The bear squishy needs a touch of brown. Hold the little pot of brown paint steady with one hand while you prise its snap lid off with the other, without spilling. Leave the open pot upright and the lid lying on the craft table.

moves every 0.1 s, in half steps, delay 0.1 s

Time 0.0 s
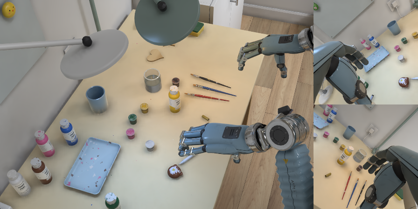C550 R567714459500600500407500537108t516523626i525655627m507655627r489656622l472656603e672645429 L520706380500600500593500462108t516477626i525345627m507345627r489344622l472344603e569703304

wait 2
Rr500488503l500497502
Rr499453501l502470515
Ri501500500r500421478l507429508
Rr501424450l509413473
Rr501456452l505439449
Rr502486472l502476457
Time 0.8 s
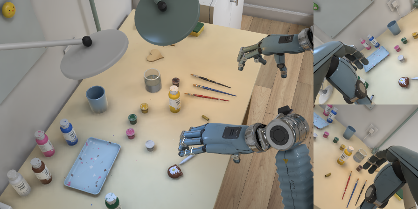C550 R567714459500600500407500537108t516523626i526655627m507655627r489569590l479571599e672645429 L520706380500600500593500462108t516477626i525345627m507345627r489344622l472344603e569703304

Rr501498495l501496480
Rt500500499r501499497l502500496
Rl502500497
Rl501500497 Lr500502501
Rt500499500 Lr499521504l501509507
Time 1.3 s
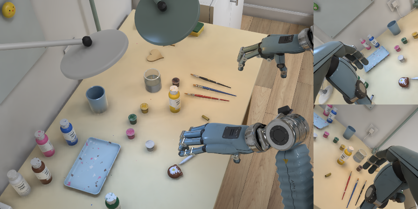C550 R567714459500600500407500537108t516524626i526655627m507655627r490564574l480561567e672645429 L520706380500600500593500462108t516477626i525345627m507345627r489344622l472344603e569703304

Rr500500499l501500497 Li501500500r499568492l504547516
Rl501500498 Lr501581466l508583497
Rl501500498 Lr502566452l507582460
Lr502529458l504545448
Lr501508479l500513462
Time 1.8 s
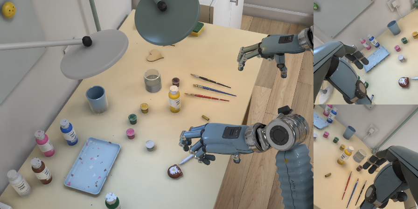C550 R567714459500600500407500537108t516523626i526655627m507655627r491563572l479560563e672645429 L520706380500600500593500463108t516477626i526345627m507345627r489433586l479436589e569703304

Ll501501488
Lr501500497l501500497
Rt500503500i500496500m500497500 Lt500498500i500504500m500503500l502500497
R499498501t500508502i500488500m500488500 L499496499511502494500t500490501i500512500m500512500e487502485
R496494501500502500500t500510502i500488500m500488500 L500494497524504487500t500489500i500512500m500512500l501500497e473504462
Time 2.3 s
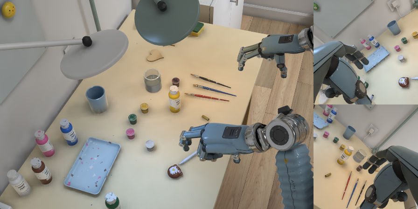C550 R567714459500600500407500537108t516524626i526654627m507655627r491563572l479560563e672645429 L520706380500600500593500462108t516477626i526346627m507345627r491436572l479439566e569703304

R493492502500504500500t500511500i500488500m500488500 L499494496531504483500t500490500i500512500m500512500e467504451
R494490503500506500500t500512500i500488500m500488500 L499494496532504481500t500488500i500512500m500512500e467502445
R493488504500506500500t500510499i500488500m500488500 L500494497532504481500i500512500m500512500e467500442
R492488506500506500500t500506500i500488500m500488500 L499494499534504483500i500512500m500512500e468496438
R490486507500506500500i500488500m500488500 L499494499532504484500t500494499i500512500m500512500e476496438
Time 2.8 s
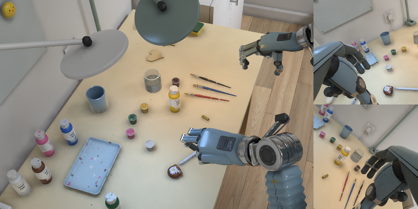C550 R566711460500600500409500541079t516539629i526634627m506634627r491563572l479560563e672646430 L521704381516595527591497459079t516462629i526366627m506366627r491437571l479439563e560703291

R489484509500508500500t500504499i500488500m500488500 L500496497531504483500t500492500i500512500m500512500
R487484510500508500500t500508500i500495500m500495500 L500496497532504481500t500488500i500505500m500505500
R486482509501508501500t500512500i500496500m500495500 L501496499532504481500t500488500i500504500m500505500
R485482510503510500500t500511500 L499498499531504483500t500489499
R485482510500510500500t500511499 L499498499532504484500t500498500i500505500m500505500r500500499l501500499e519504460
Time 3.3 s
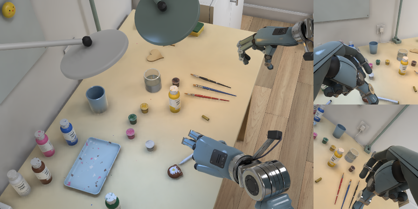C550 R563707463500600500412500547056t516548628i526620627m506621627r491563572l479560563e669649431 L522702382533578553588495454051t516447628i526380627m506379627r491437571l479439563e561704278

R485482510500510500500t500502500i500496500m500497500r500500499l501500499 L500498500532504484500t500498500i500501500m500501500r499500500l501500500
R485482510500510500500t500502500i500499500m501500500r499500500 L501498499531504483500t500498500
R483482512500508500500t500503500i500498500m500498500r500500499 L503498500531504483500r500500501
R485482513500508500500t500510499i499496499m500496499r500500496l501500497 L501498501534504483500
R485484513500510500500t500501500i500501500m500501500r500500501l501500500 L501500501532504481500
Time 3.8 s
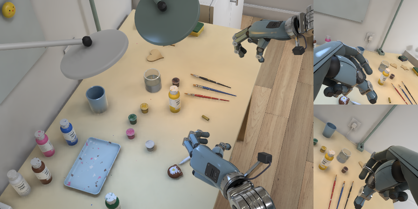C550 R558702466500600500417500556042t516558628i526617627m507617627r491563571l480560562e664651434 L523700383547550573585496448042t516441627i526382627m506382627r491437572l479439563e567704266

R483484512500510500500t500500499r500500501 L501500501531504483500
R483484512500508500500t500497500 L501500501531504483500
R483486512501508499500 L501500504531504480500
R485486510501510499500t500499500 L501500504531502480500
R485486510501508501500 L504498504529502478500
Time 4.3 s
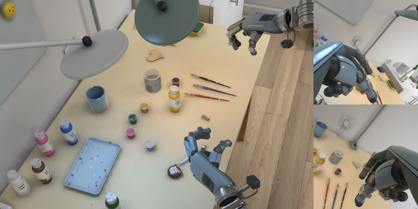C550 R554698469500600500422500563041t516561627i526618627m507618627r491563571l480560563e659652436 L524699384556520580582497443042t516440627i526382627m506382627r491437572l480439563e564702261

R486488512501508501500 L506498506528502477500
R485490510500508500500 L500500506528502477500e360416481
R485490510500508500500 L494504500527500476500
R486492512500506500500 L500500500528502474500
R489492509500506500500 L509498506527504476500
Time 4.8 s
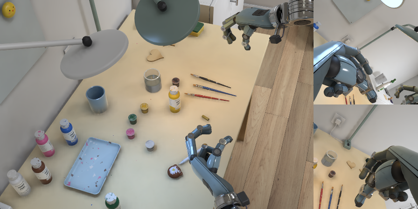C550 R549695473500600500428500569041t516560627i526618627m507618627r491563571l480560563e652653439 L524697386557482580581495441042t516440627i526382627m506382627r491437572l480439563e538687257

R490494507500506500500 L509498508527504476500
R487496507500506500500 L506500508525502474500
R489496509500506500500 L507500507524502473500
R490496507500504500500 L507500507524502473500
R492496506500504500500 L507500507525502474500
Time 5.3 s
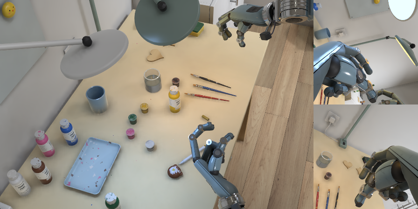C550 R546694475500600500432500573041t516560627i526618627m507618627r491563571l480560563e648654440 L525696387551452571578491438042t516440627i526382627m506382627r491437572l480439563e537689264

R492498506500504500500 L507500507525502474500
R493500504501504501500 L509502508524502473500
R493498504 L507500510524502473500
R493498504500502500500 L509500508524502473500
R494500506500504500500 L509502508524500473500
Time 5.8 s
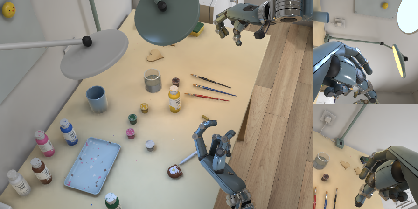C550 R543693477500600500434500575041t516560627i526618627m507618627r491563571l480560563e644655441 L527695389535423553573487433042t516440627i526382627m506382627r491437572l480439563e543695276

R494500503500504500500 L507502510524500473500
R494498503 L507500510524502473500e522512538
R494498503500502500500 L509502508525502471500e522512538
R493500504 L510502510524502473500e526512539
R493500504500504500500 L510502510524502473500e523508539
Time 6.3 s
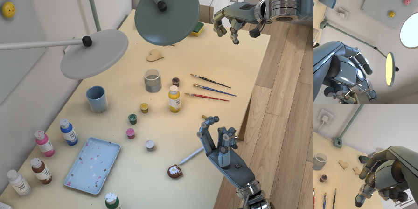C550 R542693478500600500436500577041t516560627i526618627m507618627r491563571l480560563e642656441 L528694390515407535569484429042t516440627i526382627m506382627r491437572l480439563e548698284

R494500503 L510500510525502474500e525508541
R494500503500502500500 L509500511524502476500e529510536
L507500507515500481500e520506522
Le507502507
hold
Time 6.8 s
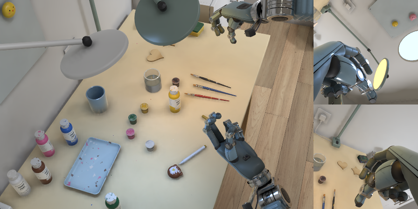C550 R540693479500600500438500579041t516560627i526618627m507618627r491563571l480560563e640656442 L529695392493401514564484425042t516440627i526382627m506382627r491437572l480439563e555701294

L499498499
hold
R500504500 L500504500e507508498
R500514500e497524497 L500516500e517522494
R500526500e496542496 L501528499e520536494
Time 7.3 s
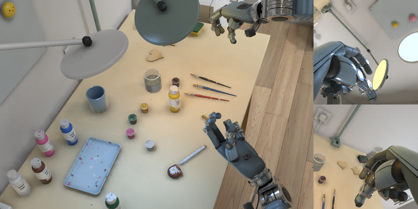C550 R540694479500600500438500579041t516560627i526618627m507618627r491563571l480560563e639659441 L529695392492401514564484425042t516440627i526382627m506382627r491437572l480439563e557703293

R500538500e496552496 L499536499e517546494
R499548499e497560494 L499546499e517550497
R500550500e496562493 L500552500e516550501
R501548499e497556494 L501548499e511548500
R500542497e497550497 L501542499e508546497
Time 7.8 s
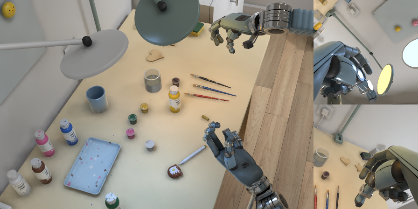C550 R540707479500600500438500579041t516560627i526618627m507618627r491563571l480560563e639675440 L529708392492401514564484425042t516440627i526382627m506382627r491437572l480439563e561716293

R499538499e496548499 L500540500e506544497
R499540499e496548499 L499540499e506544497
R500542500e497548497 L500540500e506544497
R500540500e497548497 L501542499e504544499
R501536499e497544500 L501538499e501544496
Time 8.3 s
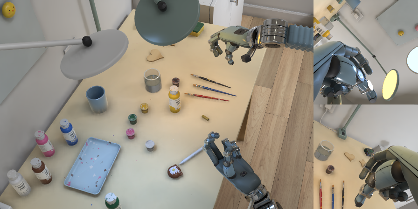C550 R540718479500600500438500579041t516560627i526618627m507618627r491563571l480560563e638688439 L529719392492401514564484425042t516440627i526382627m506382627r491437572l480439563e563729293

R501540499e497546500 L499538499e503544497
R500540500e496548499 L499538499e503544497
R500538500e496548499 L500540500e503544497
R501538499e496548499 L500540500e503544497
R500538497e494550497 L500538500e503544497
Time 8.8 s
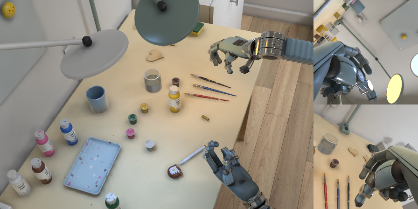C550 R540728479500600500438500579041t516560627i526618627m507618627r491563571l480560563e638699439 L529730392492401514564484425042t516440627i526382627m506382627r491437572l480439563e563739292

R499536499e494550497 L501536499e504544496
R500528500e494546500 L501530499e504544493
R501516499e494538500 L499518499e504534493
Re494522497 Le504516496
hold
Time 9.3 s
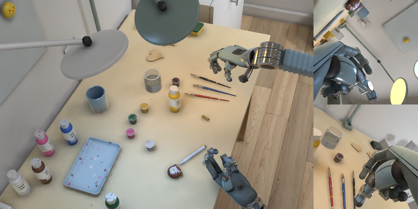C550 R540737479500600500438500579041t516560627i526618627m507618627r491563571l480560563e636713438 L529738392492401514564484425042t516440627i526382627m506382627r491437572l480439563e565751291

hold
hold
hold
R477500509
R451500519
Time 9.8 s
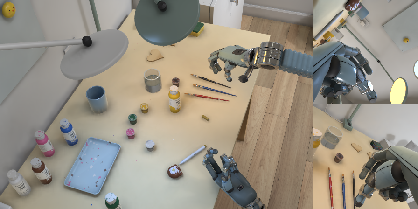C550 R540737479500600500438500579041t516560627i526618627m507618627r491563571l480560563e636713438 L529738392492401514564484425042t516440627i526382627m506382627r491437572l480439563e565751291

R428502528
R414502534 L501500499
R409504537
R413512535501502501500
R431526528
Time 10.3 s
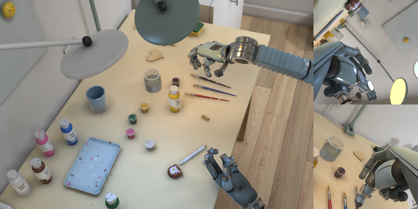C550 R518738488500600499438501579041t516560627i526618627m507618627r491563571l480560563e610712441 L529738392492401514564484425042t516440627i526382627m506382627r491437572l480439563e565751291

R451536519
R468534513 L500500500
R477526509
R483520506
R486516503
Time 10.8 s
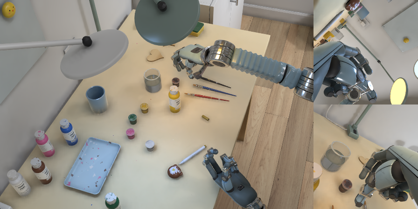C550 R507745493500600499439501579041t516560627i526618627m507618627r491563571l480560563e602714439 L529738392492401514564484425042t516440627i526382627m506382627r491437572l480439563e565751291

R493510502
hold
hold
R490508507
R480518517
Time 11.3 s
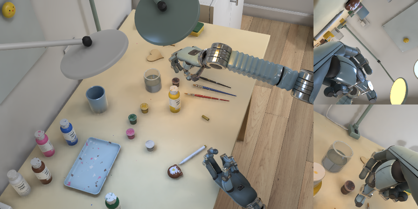C550 R506748493500600500439500579041t516560627i526618627m507618627r491563571l480560563e600714439 L529738392492401514564484425042t516440627i526382627m506382627r491437572l480439563e565751291

R473526524
R472532526
R478536520
R486538514
R493534507
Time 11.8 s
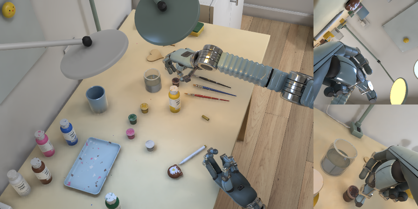C550 R499757500500600499439500579041t516560627i526618627m507618627r491563571l480560563e589714436 L529738392492401514564484425042t516440627i526382627m506382627r491437572l480439563e565751291

R497530503
R500520500
R501514499
R501512499
R500510500
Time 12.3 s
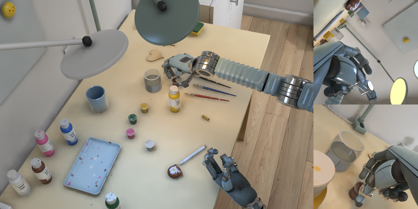C550 R498763500500600500439500579041t516560627i526618627m507618627r491563571l480560563e588715435 L529738392492401514564484425042t516440627i526382627m506382627r491437572l480439563e565751291

hold
hold
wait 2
Rt500506499i500494500m500494500
Rt500511501i500488500m500488500
Rt500512499i500488500m500488500
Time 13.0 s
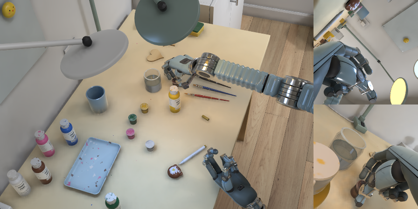C550 R498764501500600500439500579036t516563627i526615627m507616627r491563571l480560563e588715434 L529738392492401514564484425042t516440627i526382627m506382627r491437572l480439563e565751291

Rt500508500i500501500m500501500
Rt500505498i499498499m500500499r499500498l500500498
Rt501511497i498494498m500495498r500499496l501500496
Ri498490498m499491497
Rt501513497i499488498m499489498r500500496l501500496
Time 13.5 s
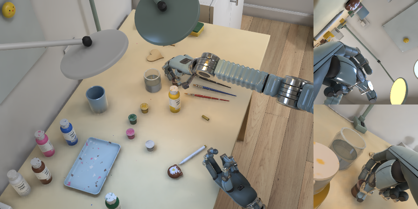C550 R498764501500600500439500579025t516570627i526612627m507611627r491563569l479561561e588715434 L529738392492401514564484425042t516440627i526382627m506382627r491437572l480439563e565751291

Ri499488498r499500496l501500497
Rm500491498r499500496l501500497
Rr499500496l501500497
R500496497r500500496l500500497
R500480497500498500500
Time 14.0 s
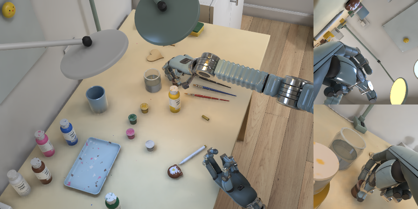C550 R498764501500600500439500579023t516570627i526610627m506610627r491562564l479561556e588715434 L529738392492401514564484425042t516440627i526382627m506382627r491437572l480439563e565751291

R501458499501496499500r500501497l500501497
R503436491500490500500 L500500500
R503422483500482500500
R508422472500474500500t501515496i498488497m500490497r499502498l500501498
R511428457499466499500t502517496i498487498m500489497
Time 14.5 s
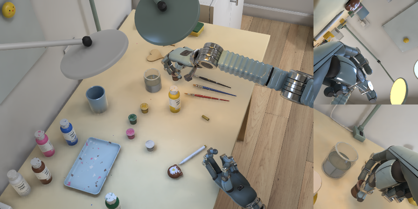C550 R498751499500600501433499574023t516570627i526610627m506610627r491562559l478562552e592712438 L529738392492401514564484425042t516440627i526382627m506382627r491437572l480439563e565751291

R513438449499464499500t502519495i498485497m500487497e548474525 L500500500
R513446446497464500500m500487496r500501499
R513452446497464500500 L499498501
R513452446500464500500
R516456443499464499500
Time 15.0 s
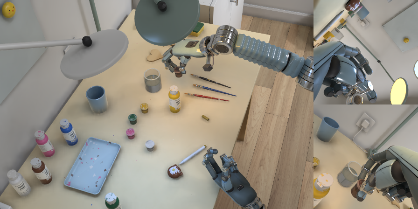C550 R502733484500600501411500545022t516571627i527610627m507610627r491564557l478563551e606705445 L529738393492401514564484425042t516440627i526382627m506382627r491437572l480439563e565751291

R515458442497464500500
R513462440497462500500
R516464438497462500500 L500500500
R517468436497464500500
R517472433500464500500 L500500500
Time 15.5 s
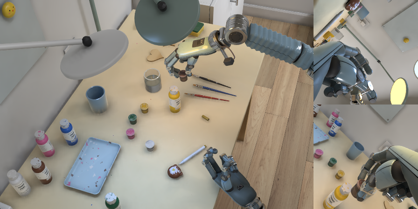C550 R506724469500600501401500515022t516571627i527610627m507610627r491564557l478563551e612702446 L529738393492401514564484425042t516440627i526382627m506382627r491437572l480439563e565751291

R516476429500464500500
R519478426499464499500
R520480425499464499500 L499500501
R519484423497464500500
R519488421497464500500
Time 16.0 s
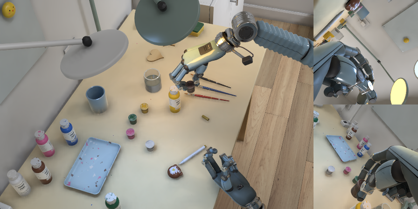C550 R511717450500600501402500481022t516571627i527610627m507610627r491564557l478563551e615700447 L529738393492401514564484425042t516440627i526382627m506382627r491437572l480439563e564751292

R520492416499464499500
R521494415499464499500
R520496413499464499500
R521500412497464500500
R523506411497468500500 L497500500
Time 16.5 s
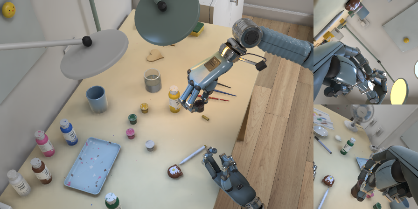C550 R517715427500600501414501449022t516571627i527610627m507610627r491564557l478563551e614701446 L528738393492401514564484425042t516440627i526382627m506382627r491437572l480439563e564751292

R520510419499474499500
R517514428499478499500
R513516440497482500500
R511514455499488501500t502514496i497487497m500489497
R508512466500492500500t502512497i497489497m500491497r499501500
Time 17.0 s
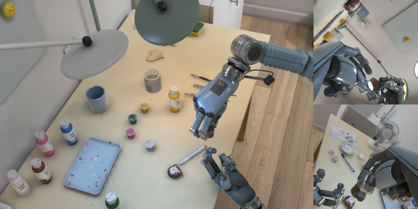C550 R522718406500600500428500430022t516571627i527610627m507610627r491564557l478563551e612706445 L528738393492401514564484425042t516440627i526382627m506382627r491437572l480439563e564751292

R507508473499494499500 L500500500
R505506480499494499500 L499500501501502501500
R504506484
R503502491500498500500 L500500500500500500500
R501500496
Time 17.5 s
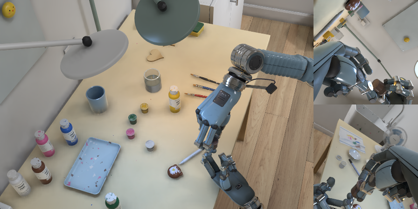C550 R524721399500600500433501426023t517570627i525610627m507609627r490565557l478563551e611708444 L528739393493401514564485424042t516440627i526382627m506382627r491437572l480439563e564750292

hold
hold
L493494510
L483486520
L482478521
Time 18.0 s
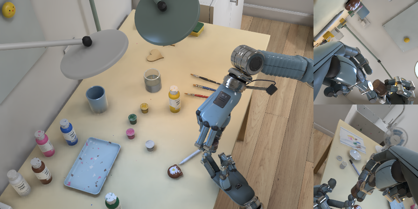C550 R524721399500600500433501426023t517570627i525610627m507609627r490565557l478563551e611708444 L527738394493401514564485425042t516440627i526382627m506382627r491437572l480439563e563750293

L486472514
L494470506
L499472501
L500480500
L501486499
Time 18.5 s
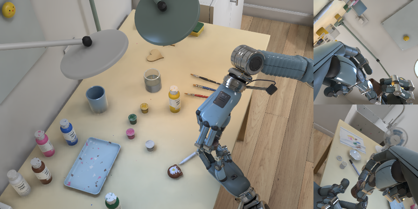C550 R524721399500600500433500426023t517570627i525610627m507609627r490565557l478563551e611708444 L524730398493401514564485424042t516440627i526382627m506382627r491437572l480439563e562750294

L501488499
L501490499
L500494500
hold
hold
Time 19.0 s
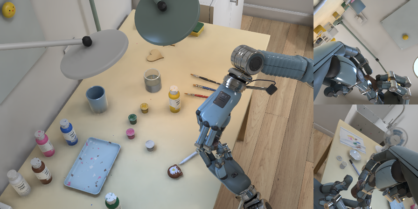C550 R524721399500600500433500426023t517570627i525610627m507609627r490565557l478563551e611708444 L524728398493401514564485425042t516440627i526382627m506382627r491437572l480439563e562750293

hold
Lt500491500i500512500m500512500
Lt500489500
Lt500490499i500512500m500512500
Lt500493499
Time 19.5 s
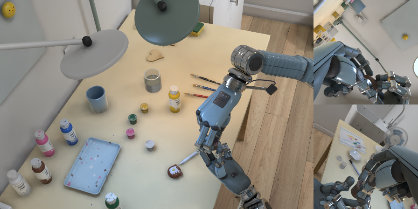C550 R524721399500600500433500426023t517570627i525610627m507609627r490565557l478563551e611708444 L524728398493401514564485425023t516432628i526392627m506392627r491437572l480439563e562750294

Lt500494500i499502500m500501500r500500499
Lt501488498i499506498m500506498r499500497l500500497
Lt501481495i498511497m500511496r499501496l501500496
Lt502479493i498513496m500513495r500500496
Li498513497r500500496l501500496
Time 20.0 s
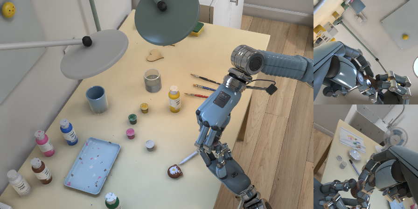C550 R524721399500600500433500426023t517570627i525610627m507609627r490565557l478563551e611708444 L524728398493401514564485425018t516428628i526394627m507393627r490437569l479439561e562750294

Lt502480492m499513496r500500496
Rt500513497 Lr499500496l501500497
Lr499500496l501500497
hold
R500496500 Lt503481493r500500496l500500497
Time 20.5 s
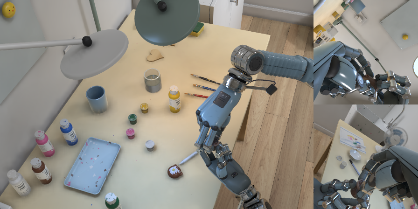C550 R524721399500600500433501426023t516570627i525610627m507609627r490565557l478563551e611708444 L524728398493401514564485425017t515428627i526394627m506393627r491438563l479439555e562750294

R500490500 Lt503483494i498511498m500511497l500500497
R500484500 Lt503484495i498510498r500499497
R500480500t501515496i499488497m500490497 Lt503485495m500510497l500499498
R500478500t501517496i499486497m500489497 Lt503486495i498509498r499498499
R500478500t501519495i498485497m499488496 Lt503480492i498512497m500511496r499498499
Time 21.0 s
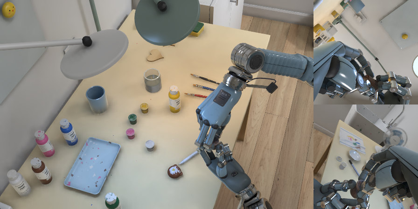C550 R524719399501600500433501426023t516570627i526610627m507609627r490565557l478563551e610706444 L524727398493401513564485424018t516429628i526394627m506394627r491437559l478438552e562750294

R499478499 Lt503479492m500512496r499498499
R501482499t501508497i499493499m499493498l501500500 Lt502481493
R501482499t501503496m500497501 Lt502483494i497511497m500512496l501500499
R500486500t499487504i502506503m501506504r500498514l502498512 Lt502485495i498510497m500511497
R500494500t499488504i501505502m501506503r500498510l501498508 Lt502486495m500510497
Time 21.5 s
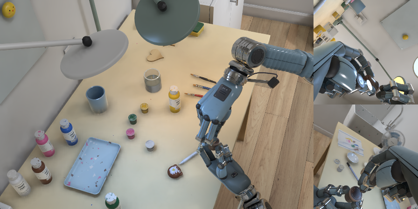C550 R524713399500600500433500426000t517587622i524597625m506597624r490565557l478563551e608704445 L524728398493401514564485425018t516428627i526394627m507393627r490436558l478438551e562750294

Rt499488504i501505502m501506502l501499506 Li498509498
Ri500503500m500504500r500500503l501500502 Lt502487495m499509497
R500500500497500503500t500491503i500514500m500514500l501500502 L500500500503500500500t502487496i498508498
R501502501493502507500t501489502i500515500m500515501r500500503 L501500501506500497500
R504504501490502510500r500500503l501500502 L501500501507500496500
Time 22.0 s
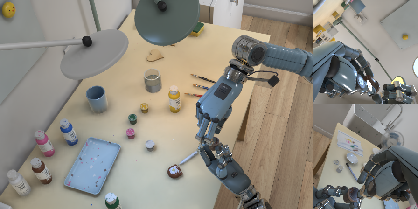C550 R524713399499600499433498426023t516570628i525610627m507610627r490563569l479560561e610705445 L524728398493401513564486424018t517429628i526394627m506394627r490436558l478438551e562750295

R506504503490500510500t500493499m500505500 L501500501508500497500t502485495i499510498m500509497
R503504503489502509500t499491500 L501498501507500498500t502480492i498512497m500512496
R503504503489502509500t500497499 L501500501506500497500i498513497
R504504501492502509500t500500498 L501500501508500497500t502480491m500513496
R504504501492502509500 L501500501508500497500t502482492
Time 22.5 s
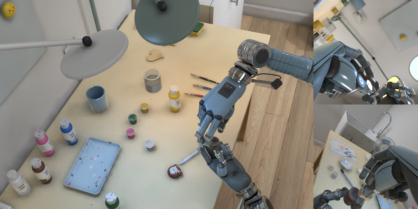C550 R524714399489599489432484428043t516559628i525618627m507619627r490563572l479560563e616712442 L525728398490401506563489423017t517428627i526394627m506393627r490436558l478438551e563749298

R504506501490500510500 L500498503508500497500t502484493i498512497m500512496
R503506503490502510500 L500498503507500496500t502485494i498511498m500511497
R501510501494502506500 Li498510498
R501516499 L501500499501500499500t501486495m500510497
R499522499
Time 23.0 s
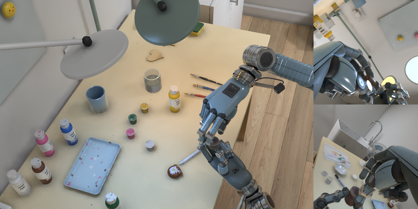C550 R525716399482597482433474431042t516560627i525618627m507619627r490563572l479560563e620718438 L525728398487401500563492423018t517428627i526394627m506393627r490436558l478438551e563749301

R500522500
R501520499 L500500500
R501516499500500500500 Lt502486495
R500512500
R500510500
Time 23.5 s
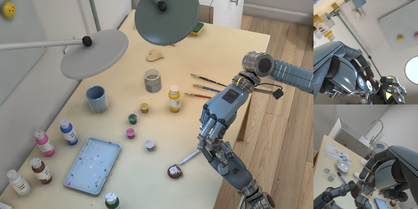C550 R525721399482597482433474431042t516560627i525618627m507619627r490563572l479560563e622720436 L525728398487401500563492423018t516428627i526394627m507393627r490436558l478438551e563749301

R501506499
R501502499
hold
hold
Rt500505499i500495500m500495500 Lt502483493i498512497m500512496
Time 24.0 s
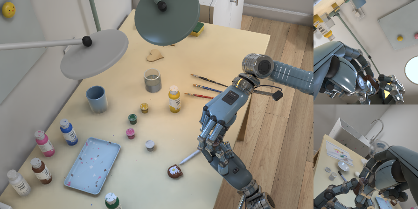C550 R525723399482597482433474431042t516560627i525618627m507619627r490563572l479560563e622720436 L525728398487401500563492423018t517428627i526394627m507393627r490436558l478438551e563749301

Lt502481492i498513496m500513495
Rt500505499i500495500m500495500
Rt500505501i500501500m500495500 Lt502481492
Rt500505501i500501500m500495500 Li497513497
R500500500t500504500m500501500
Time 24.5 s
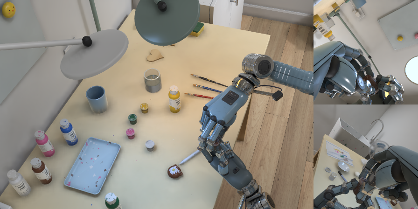C550 R525723399482597482433474431029t516568627i525614627m507612627r490563572l479560563e622720436 L525728398487401500563492423017t516428627i527394627m507393627r490436558l478438551e563749301

Rt500505499m500501500
Rt500506500i500497500m500496499r500500499l501501499
Rt500510498i499492499m500490498r500500496l501500497
Rt501512497i499490498m499488497l501500496
Rt501512496r500500496
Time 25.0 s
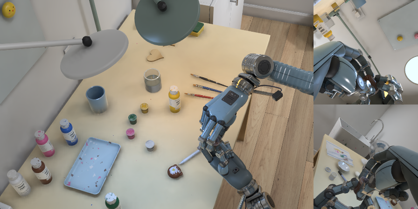C550 R525723400482597482433474430022t516573627i525612627m507610627r491563570l480561561e622720436 L525728398487401500563492423018t516428627i526394627m507393627r490436558l478438551e563749301

Rt501513495i499492499r500500496l501500496
Rm500491498r500500496
Rt501514495r500500496l501500497
Rt501511497r500500496l500500497
Rl500500497
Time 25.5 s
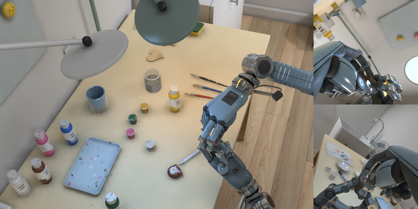C550 R525723400482597482433474430020t516574625i525612628m506610627r491562563l480561555e622720436 L524728398487401500563492423018t516428627i526394627m507393627r490436558l478438551e563749301

Rr499500496l500500497
R500496497
Rr499501498l500501498
Rt501511497i499491498m500490497r500502498
Rt501514496i499490498m500489497l500501498
Rt502515495m500488496l500501499
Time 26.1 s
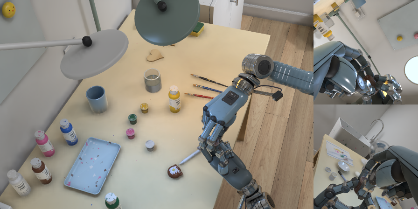C550 R525723399482597482433474430020t516574625i525611628m506610627r490562559l478562552e622720436 L524728398487401500563492423018t517428627i526394627m507393627r490436558l478438551e563749301

Rt501510499i499492498m500490497r499501499
Rt500502502i499496499m500495499
Rt500499500i500501500m500501500r500500501l500499501
Rt500498499i500503500m500503500
hold
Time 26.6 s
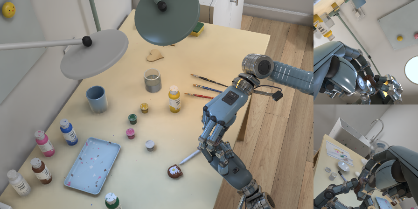C550 R525723399482597482433474430022t516572627i525611628m507609627r490564558l478562551e622720436 L525728398487401500563492423018t516428627i526394627m507393627r490436558l478438551e563749301

Rt500500499
hold
hold
hold
R500496500t500501500 L501500499499500499500
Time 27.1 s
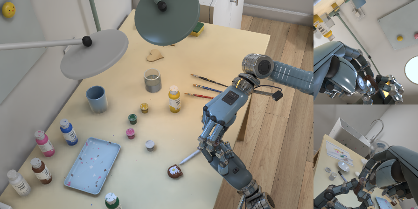C550 R525723399482597482433474431027t516570626i526614628m507613628r491563559l478561552e622720436 L525728398487401500563492423018t516428627i526394627m507393627r490436558l478438551e563749301

L503500497494500497500
R500494497 L501500496493500496500
R500492497 L501500496493500496500
R500494500t501502500 L503500497494500497500
L501500499
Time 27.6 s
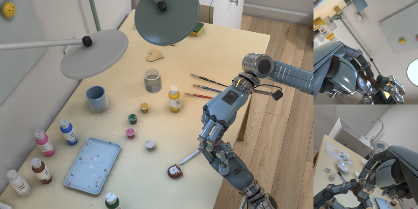C550 R525722399482597482433474430027t516570626i526614628m507613628r491563559l478561552e622720436 L525728398484401505563486423017t516428627i526394627m507393627r490436558l478438551e565750297

Ri499500500
hold
Rt500500501m500499499r500499506l502499505
Rt500505499i500496499m500496498r500500510l502499509
Rt500510498i500492499m500492498r499500506l502500505
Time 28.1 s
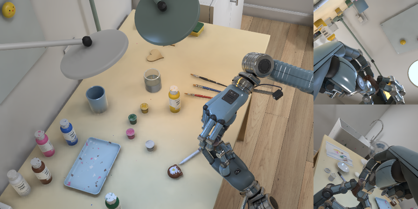C550 R525721399482597482433474430027t516571626i525614628m507613627r491562564l479560557e622720436 L525728398484401505563485423017t516428627i526394627m507393627r490436558l478438551e565750297

Rt501514497i500490498m500491498r499501498l501501498
Rr500500496l501500496
Rt501513498m500491498r500500496l501500497
Rr500500496l501500497 Lt503482493m499514495
hold
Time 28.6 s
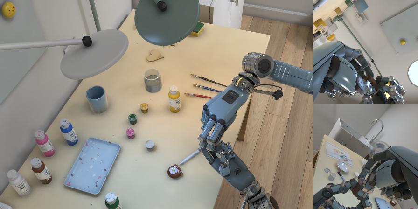C550 R525722399482597482433474431022t516573627i526613627m507612627r491563563l479561555e622720436 L525728398484401505563485423017t516428627i526394627m507393627r490436558l478438551e565750297

Rr499501497l500501497
hold
R501492499
R501486499r500502498l500501498
R499480499t501514496i498490498m500490497
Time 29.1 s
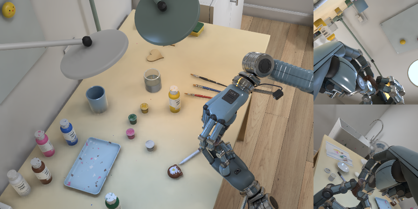C550 R525721399482597482433475431022t516573627i526613627m507611627r490564559l478562552e622720436 L525727398484401505563486423018t517428627i526394627m507394627r490436558l478438551e565750297

R499478499t501517495i498489498m500489497
R500474500t502519494i498488498m499488497
R500472500t502520494
R500480500t502516492i498488497m499488496 Lt501478490i498515496m499514495
R500482500t500506494i499493498m500493498
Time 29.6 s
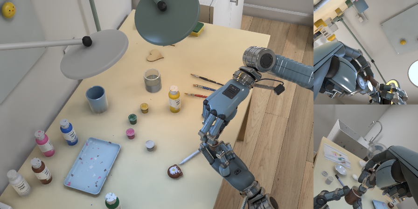C550 R525715399482597482433474431000t518589623i524603626m506601625r490565557l478563551e620717438 L525728398484401505563485423017t517429627i526394627m507394627r490436558l478438551e565750297

R500482500t500508496i499490499m500491499
R501484499t499484506i502499503m501499504r500498514l502498512
R501488499i502499502m501499503
Rt499485505i501498501m501498502
Ri500495500
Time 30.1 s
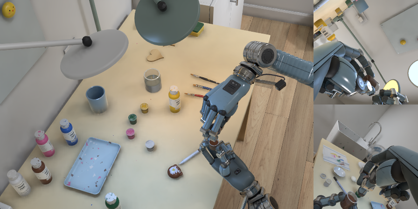C550 R525711399482597482433474430004t517577626i526599627m507597627r491563570l479561561e619715440 L525728398484401505563485423017t516428626i527395627m506394627r490436558l478438551e565750297

Ri500495500
Ri500496500m500499500
Rt500501501m500497500
R500500500t500508499i498495498m499493498r500500497l501500497
R500502500t500500499i500500501m499500500r500500501l501500500
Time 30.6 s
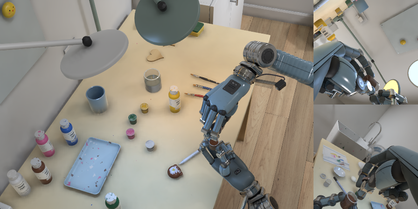C550 R525711399482597482433474430001t516575627i526593627m507592627r491563571l479561562e619715440 L525728398484401505563485423017t516428626i527395627m506394627r490436558l478438551e565750297

Rt500498500i500501501m500502501r500500501
Rt500504499i501502501
Rt500502500
Rt500499500
R497500506
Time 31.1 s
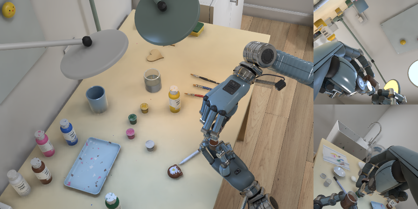C550 R525712399482597482433474431000t516579626i526593627m507593628r491563572l480561563e619715440 L525728398484401505563485423017t516428626i527395627m506394627r490436558l478438551e565750297

R493498524t499500500
R487498545499500501500t500498500
R478498565t500499500
R473504580499500501500
R473516585499500501500
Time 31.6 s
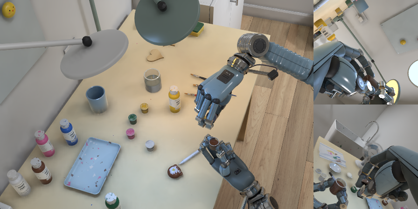C550 R521711411481596481433473431001t516576626i526593627m507593628r491563572l480561563e616714440 L525728398484402505563485423017t516428626i527395627m506394627r490436558l478438551e565750297

R476534582499500501500
R477554572499500501500t500497501
R478570563t501504498i499495498m499496497r500500498l500500498
R482580553501502501500t500501500i500500499m500501500r499500500l501500500
R487584545501502501500t500501500i500501500m500501500l500500501
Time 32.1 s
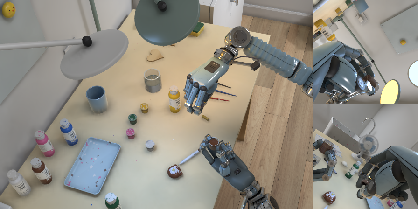C550 R514725432480595478434470431000t516576626i525591626m506591626r491563571l479561562e608715440 L525728398484402506563485423017t516428626i527395627m506394627r490436558l478438551e565750297

R489588537r500500501
R489590528500500500500
R495590517l501500500
R499586507
R501574501t500501499i499497499m500497499r500500499l501500499
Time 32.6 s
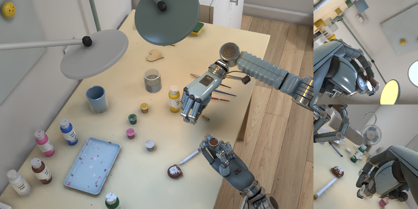C550 R512752440479595477434469431001t516576627i525593627m507593627r491563572l479561563e601721435 L525728398484402506563485423017t516428626i527395627m506394627r490436558l478438551e565750297

R500562500t501509497i498493498m499493497r500499496l501500496
R500550500t502516493i497489496m499489495
R500538500t501513492r500500496l501500496
R500528497r500500496l501500497
R501518499t500490502i501504502m500506503r500500499l501500500
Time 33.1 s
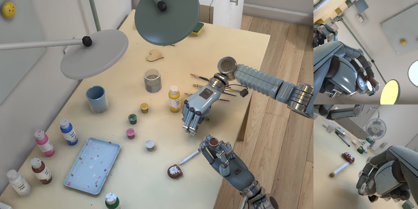C550 R512766440479595477434469432000t516581623i524589626m506587624r491562567l480561558e597723432 L525728398484402505563485423017t516428626i527395627m506394627r490436558l478438551e565750297

R500512500t500496503r499501505l500500505
R500508500
R500504500i501502500
Rt500499500r500500501
hold
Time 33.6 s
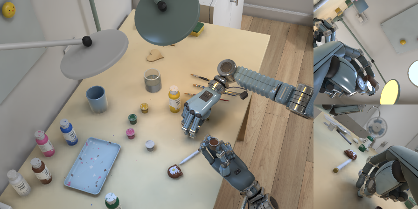C550 R512767440479595478434469432000t517577626i525593627m506593627r490563572l479561563e597723431 L525728398484401505563485423017t516428626i527395627m506394627r490436558l478438551e565750297

hold
hold
Rt500497501i500512500m500512500
Rt499488502i501522500m500520500
Rt500480500i501521500m500520500
Rt501488499i499514500m500515500
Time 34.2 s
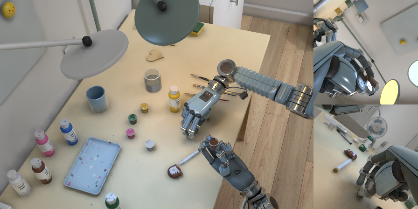C550 R512767440479595478434469431012t517575626i526604628m506603628r490563572l479561563e597723431 L525728398484401505563485423017t516428626i527395627m506394627r490436558l478438551e565750297

Rt501491498i499506500
Rt501498500
R501506499t501496500 L500500500
R501504499t500497501
Rt500494501
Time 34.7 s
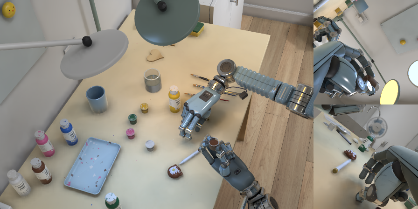C550 R511767440479595478434470431036t518566624i526618627m507618628r490563572l479561563e597723431 L525728398484401505563485423017t516428626i527395627m506394627r490436558l478438551e565750297

Rt500497500
Rt500496500
Rt500499500
Rt499495501
Rt499498500
Rt499499501
R501504501t499498501
Rt500499500
Rt499497500 L500500500
Rt499498501
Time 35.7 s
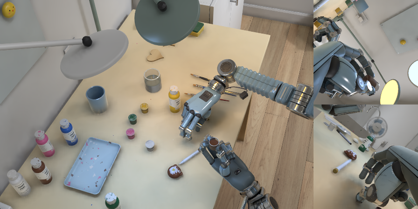C550 R512767440479595478434470431036t517565624i526618627m507618628r490563572l479561563e597723431 L525728398484401505563485423017t516428626i527395627m506394627r490436558l478438551e565750297

Rt499495501
Rt499498501
Rt499499500
Rt499498501
Rt499498500
Rt499497500
Rt499499500
Rt499495501
Rt499498501
Rt499499501
Rt499498501
Rt499499500
Rt499497500
Rt499499500
Rt499495501
Rt499498500
Rt500499501
Rt499498501
Rt499499500
Rt499497500
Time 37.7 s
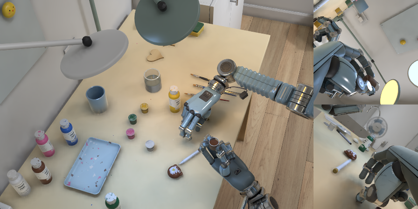C550 R512767440479595478434470431037t517565624i526618627m507618628r490563572l479561563e597723432 L525728398484401505563485423017t516428626i527395627m506394627r490436558l478438551e565750297

Rt500499500
Rt499495501
Rt499498500
Rt500499501
Rt499498501
Rt500499500
Rt499497500
Rt500499500
Rt499495501
Rt499498500
Rt500499501
Rt499498501
Rt500499500
Rt499497500
R500502500t500499501
Rt499496501
R501500499t500498500
R501500499t499500500
Rt500499501
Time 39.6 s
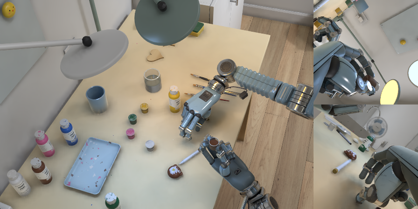C550 R512767440479595478434470431038t517563624i526618627m507618628r490563572l479561563e597723432 L525728398484401505563485423017t516428626i527395627m506394627r490436558l478438551e565750297

R500498500t500499500
R500498500t500498500
R500496500t501500500
Rt500498503
Rt499495504
Rt499498501
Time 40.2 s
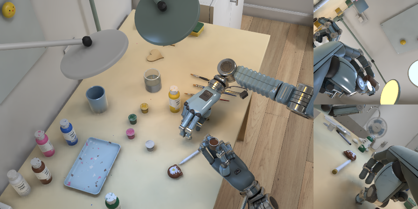C550 R512766440479595478434469431040t517562627i526618627m507618628r490563572l479561563e597723432 L525728398484401505563485423017t516428626i527395627m506394627r490436558l478438551e565750297

Rt500503498
Rt500501497
hold
R500496500t500499500
R500482500
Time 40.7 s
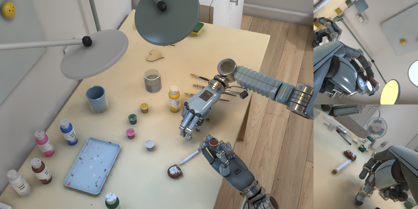C550 R512767440479595478434470431037t517565627i526618627m507618628r490563572l479561563e597723432 L525728398484401505563485423017t516428626i527395627m506394627r490436558l478438551e565750297

R500462500
R501440499
R501422499e523482519
R501410496t500499500
R501406493500500500500
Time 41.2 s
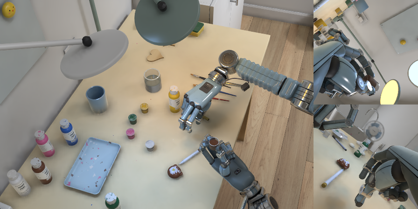C550 R512754440479595478434470431041t516561627i526618627m507618628r490563572l479561563e601721434 L525728398484401505563485423017t516428626i527395627m506394627r490436558l478438551e565750297

R504408482503500497500
R507410470504500496500
R511414460506498494500
R512416453507498493500
R513422446508498491500
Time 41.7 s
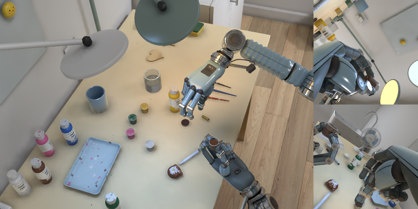C550 R514729434483597482433475430041t516560627i526618627m507618628r490563572l479561563e607714440 L525728398484401505563486423017t516428626i527395627m506394627r490436558l478438551e565750297

R518430439510498490500
R520446428510498490500
R523460419510498490500
R523480416510496490500e506478511
R521498418510498490500e502484507
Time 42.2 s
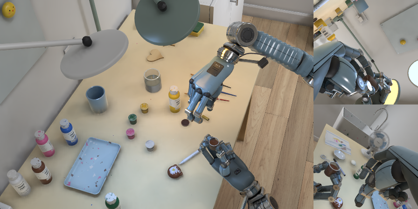C550 R519712416492599493432490427041t516560627i526618627m507618628r490563572l479561563e609707444 L525728398484401505563486423017t516428626i527395627m506394627r490436558l478438551e565750297

R520510428508498491500
R518518442506498494500
R509526467501498496500
R503532489
R500530497
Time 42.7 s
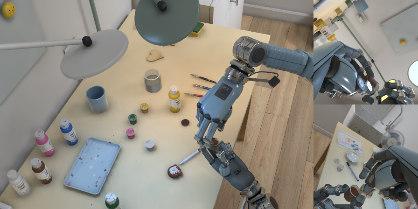C550 R524716399500600500433500426041t516560627i526618627m507618628r490563572l479561563e610706444 L525728398484401505563485423017t516428626i527395627m506394627r490436558l478438551e565750297

R501520499
R500514500
R500510500
R500506500
hold
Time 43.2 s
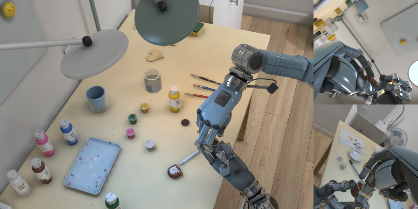C550 R524720399500600500433500426041t516560627i526618627m507618628r490563572l479561563e611708444 L525728398484401505563485423017t516428626i527395627m506394627r490436558l478438551e565750297

hold
Rt500505500i500495500m500495500
Rt500510501i500488500m500488500
Rt500512499i500488500m500488500
Rt500509499i500489500m500489500
Ri500502500m500501500
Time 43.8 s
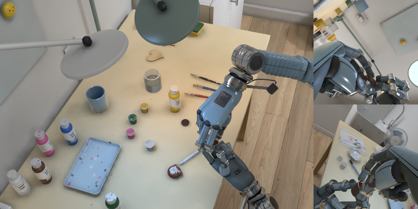C550 R524721399500600500433500426023t516569628i526609628m507609628r490563572l479561563e611708443 L525728398484401506562485423017t516428626i527395627m506394627r490436558l478438551e565750297

Rt500503500i499499499m500499499r500500499l501500499
Rt500506500i499496499m500497498r500500496l501500496
Rt500507499i499492499m500493498
Rr500500496l501500496
Rt501507498r500500496l501500497
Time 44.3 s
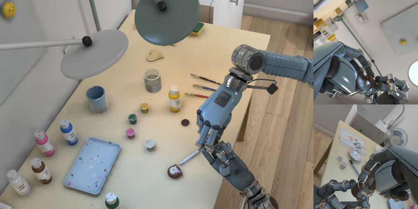C550 R524721399500600500433500426020t516572628i526608628m507608627r491563568l479561559e611708443 L525728398484401506563485423017t516428626i527395627m506394627r490436558l478438551e565750297

Rr500500496l501500497
Rr500500496l501500497
Rr499500496l500500497
hold
Rr499500496l500500497 Lt502485496i497509498m500510497r500500502l501500502
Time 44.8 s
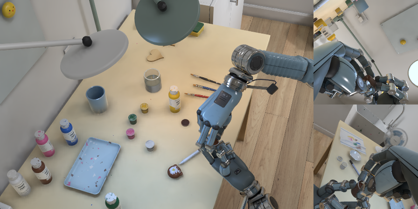C550 R524721399500600500433500426020t516572628i526608628m507608627r491562563l480561555e611708443 L525728398484401505563485423017t516428626i527395627m506394627r490436558l478438551e565750297

Lt500500501i499498499m501498499r501503505l502501507
Rr500501497l500501497 Lt501508502i501489500m501489500r500501508l501501506
Lt501511500i500487500m501487500l501501508
Li499488500m500488500r500500504
Rr499502499 Lt500507500i499495500m500496500r500500503l501501504
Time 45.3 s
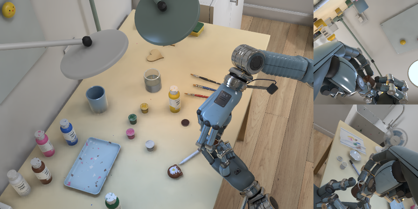C550 R524721399500600500433500426020t516571628i526608628m507607627r491562559l478562551e611708443 L525728398484401505563485423032t516434628i527386627m507385627r491437565l479439558e565750297

Lt500501499i499500500r500500503l501500502
Lt500499498m500502500r500500503l501500502
Li500501500r500500503
Lr500500503
hold
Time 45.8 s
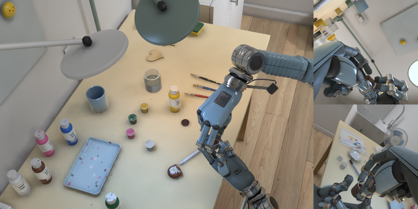C550 R524721399500600500433500426020t516571628i526608628m507607627r490564558l478562551e611708443 L525728398484401505563485423042t516440627i526382627m507382627r491437571l479440563e565750297

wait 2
L500520497
L503542494
L511548474
L519540454
L520524442499500501500
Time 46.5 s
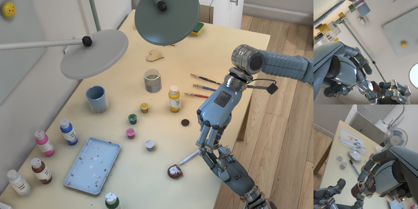C550 R524721399500600500433500426020t516571628i526608628m507607627r490564558l478562551e611708444 L526735396484401506563485423042t516440627i526382627m507382627r491437572l479440563e566750297

L516506440496500504500
L512500447493500507500
R499498501 L509500459493500510500
R497494514500504500500 L508498466493500510500
R493490530500508500500 L505498472493500510500
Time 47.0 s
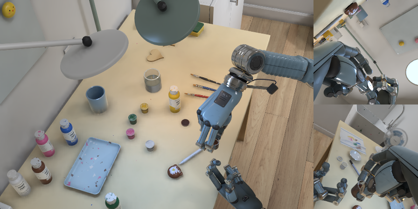C550 R524720399500600500433500426020t516571628i526608628m507607627r490564558l478562551e611708444 L531738381489401511563484424042t516440627i526382627m507382627r491437572l479440563e567751279

R488484544500512500500 L503498483
R485480555501516499500 L501500496499500501500
R484480565501518499500
R481482574501522501500
R480488578501526501500
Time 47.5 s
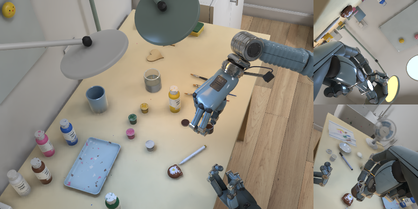C550 R521716412501600500424500435020t516571628i526608628m507607627r490564558l478562551e612704445 L531738378492401514564484424042t516440627i526382627m507382627r491437572l479440563e567751276

R480494578501528501500
R480498578501532501500
R481502577500534500500
R481506577501534499500
R480508578503534500500
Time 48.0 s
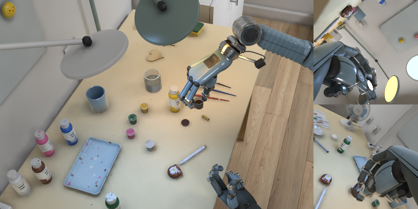C550 R515715434500600499409500458020t516571628i526608628m507607627r490564558l478562551e614701447 L531738378492401514564484424042t516440627i526382627m507382627r491437572l479440563e566751276

R480510575501534501500
R480514575501536501500
R481518574503536500500
R481520571503536500500
R481524568501536501500
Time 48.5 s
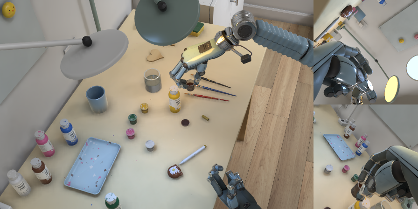C550 R510719456501600500400501491020t516571628i526608628m507607627r490564558l478562551e614700447 L531738378492401514564484424042t516440627i526382627m507382627r491437572l479440563e567751276

R481528565501536501500
R484532562501536501500
R484534560501536501500
R484538557503536500500
R484540554503536500500
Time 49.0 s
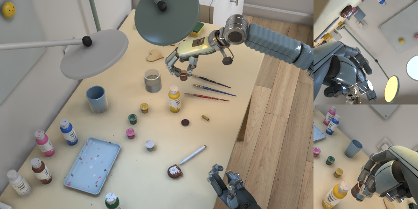C550 R505727475500600499403500525020t516571628i526608628m507607627r490564558l478562551e610702446 L531738378492401514564484424042t516440627i526382627m507382627r491437572l479440563e567751276

R485542553501536501500
R485546553501536501500
R484550551503536500500
R485552547503536500500
R486554543501534501500
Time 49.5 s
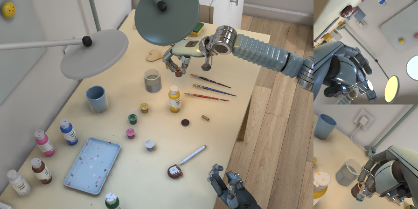C550 R501739490500600499417501556020t516571628i526608628m507607627r490564558l478562551e601707443 L531738378492401514564484424042t516440627i526382627m507382627r491437572l479440563e567751276

R488556536501530501500
R490556524503524500500
R495554514503518500500
R496548507501512499500
R496542504500508500500
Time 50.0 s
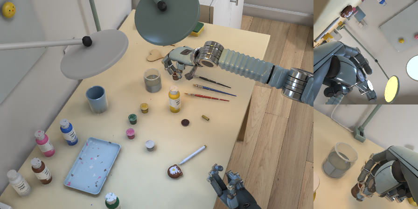C550 R499754499500600500435500576020t516571628i526608628m507607627r490564558l478562551e592712438 L531738378492401514564484424042t516440627i526382627m507382627r491437572l479440563e567751276

R497534503501506501500
R500526500
R500518500
R500514500
R499510499t502508498m500496499
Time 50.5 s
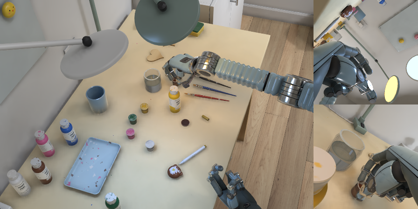C550 R498764501500600500438500579020t516571628i526608628m507607627r490564558l478562551e589715435 L531738378492401514564484424042t516440627i526382627m507382627r491437572l479440563e567751276

R500508497
hold
hold
hold
Rt501504499i499497499m500498500
Rt499500500i500499500m500499500
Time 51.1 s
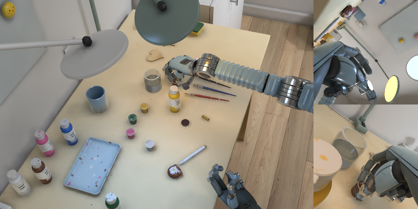C550 R498765500500600500438499579020t517571628i526608628m507607627r490564558l478562551e589715435 L531738378492401514564484424042t516440627i526382627m507382627r491437572l479440563e566751276

Rt500495499i500502500m500502500
Rt500497499i500504500m500505500
R500502500t501495499i500511500m500512500r500500502l500500502
Rt500491500i500511500m500511500r501497505l500500504
Rt500494500i500507500m500507500r500499508l502498506
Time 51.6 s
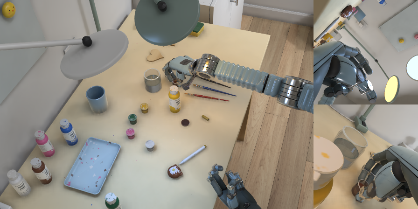C550 R498765500500600500438500579029t517567627i526613627m507612627r490564558l478562551e588716435 L531738378492401514564484424042t516440627i526382627m507382627r491437572l479440563e567751276

Rt499492499r500500505l502499508
Rt500499498r500500503
Rr500502504l501500505
Rr500501504l501500502
Rr500501504l501500502
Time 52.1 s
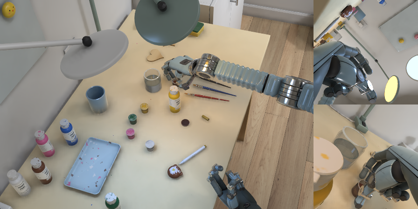C550 R498765500500600500438500579045t516558627i526620628m507619627r491563567l479561561e588716435 L531738378492401514564484424042t516440627i526382627m507382627r491437572l479440563e567751276

hold
Rr500500502
hold
R501488499
R501468499
R503448497
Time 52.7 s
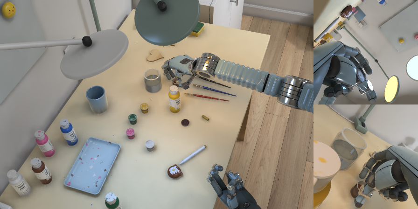C550 R498762500500600500438500579043t516559627i526620628m507619627r491563571l479561563e589715435 L531738378492401514564484424042t516440627i526382627m507382627r491437572l479440563e567751276

R504434496
R511430486
R521436470
R528444466
R526454467
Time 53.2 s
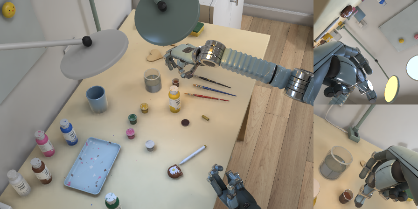C550 R502744495500600501438499579043t516559627i526620628m507619627r491563571l479561563e596712439 L531738378492401514564484424042t516440627i526382627m507382627r491437572l479440563e566751276

R522466471
R518474479
R511480483
R511484486
R510486490
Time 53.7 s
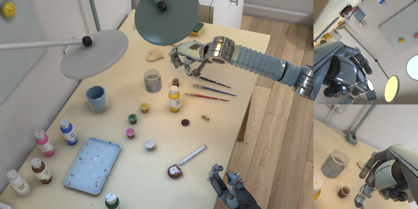C550 R507737489500600500438499579043t516559627i526620628m507619627r491563571l479561563e602712441 L531738378492401514564484424042t516440627i526382627m507382627r491437572l479440563e566751276

hold
hold
R499500499
hold
hold
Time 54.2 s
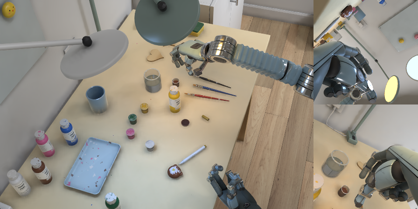C550 R507736489500600500438500579043t516559627i526620628m507619627r491563571l479561563e602712441 L531738378492401514564484424042t516440627i526382627m507382627r491437572l479440563e567751276

hold
hold
hold
hold
hold
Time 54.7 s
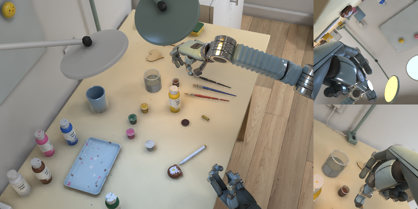C550 R507736489500600500438500579043t516559627i526620628m507619627r491563571l479561563e602712441 L531738378492401514564484424042t516440627i526382627m507382627r491437572l479440563e567751276

done
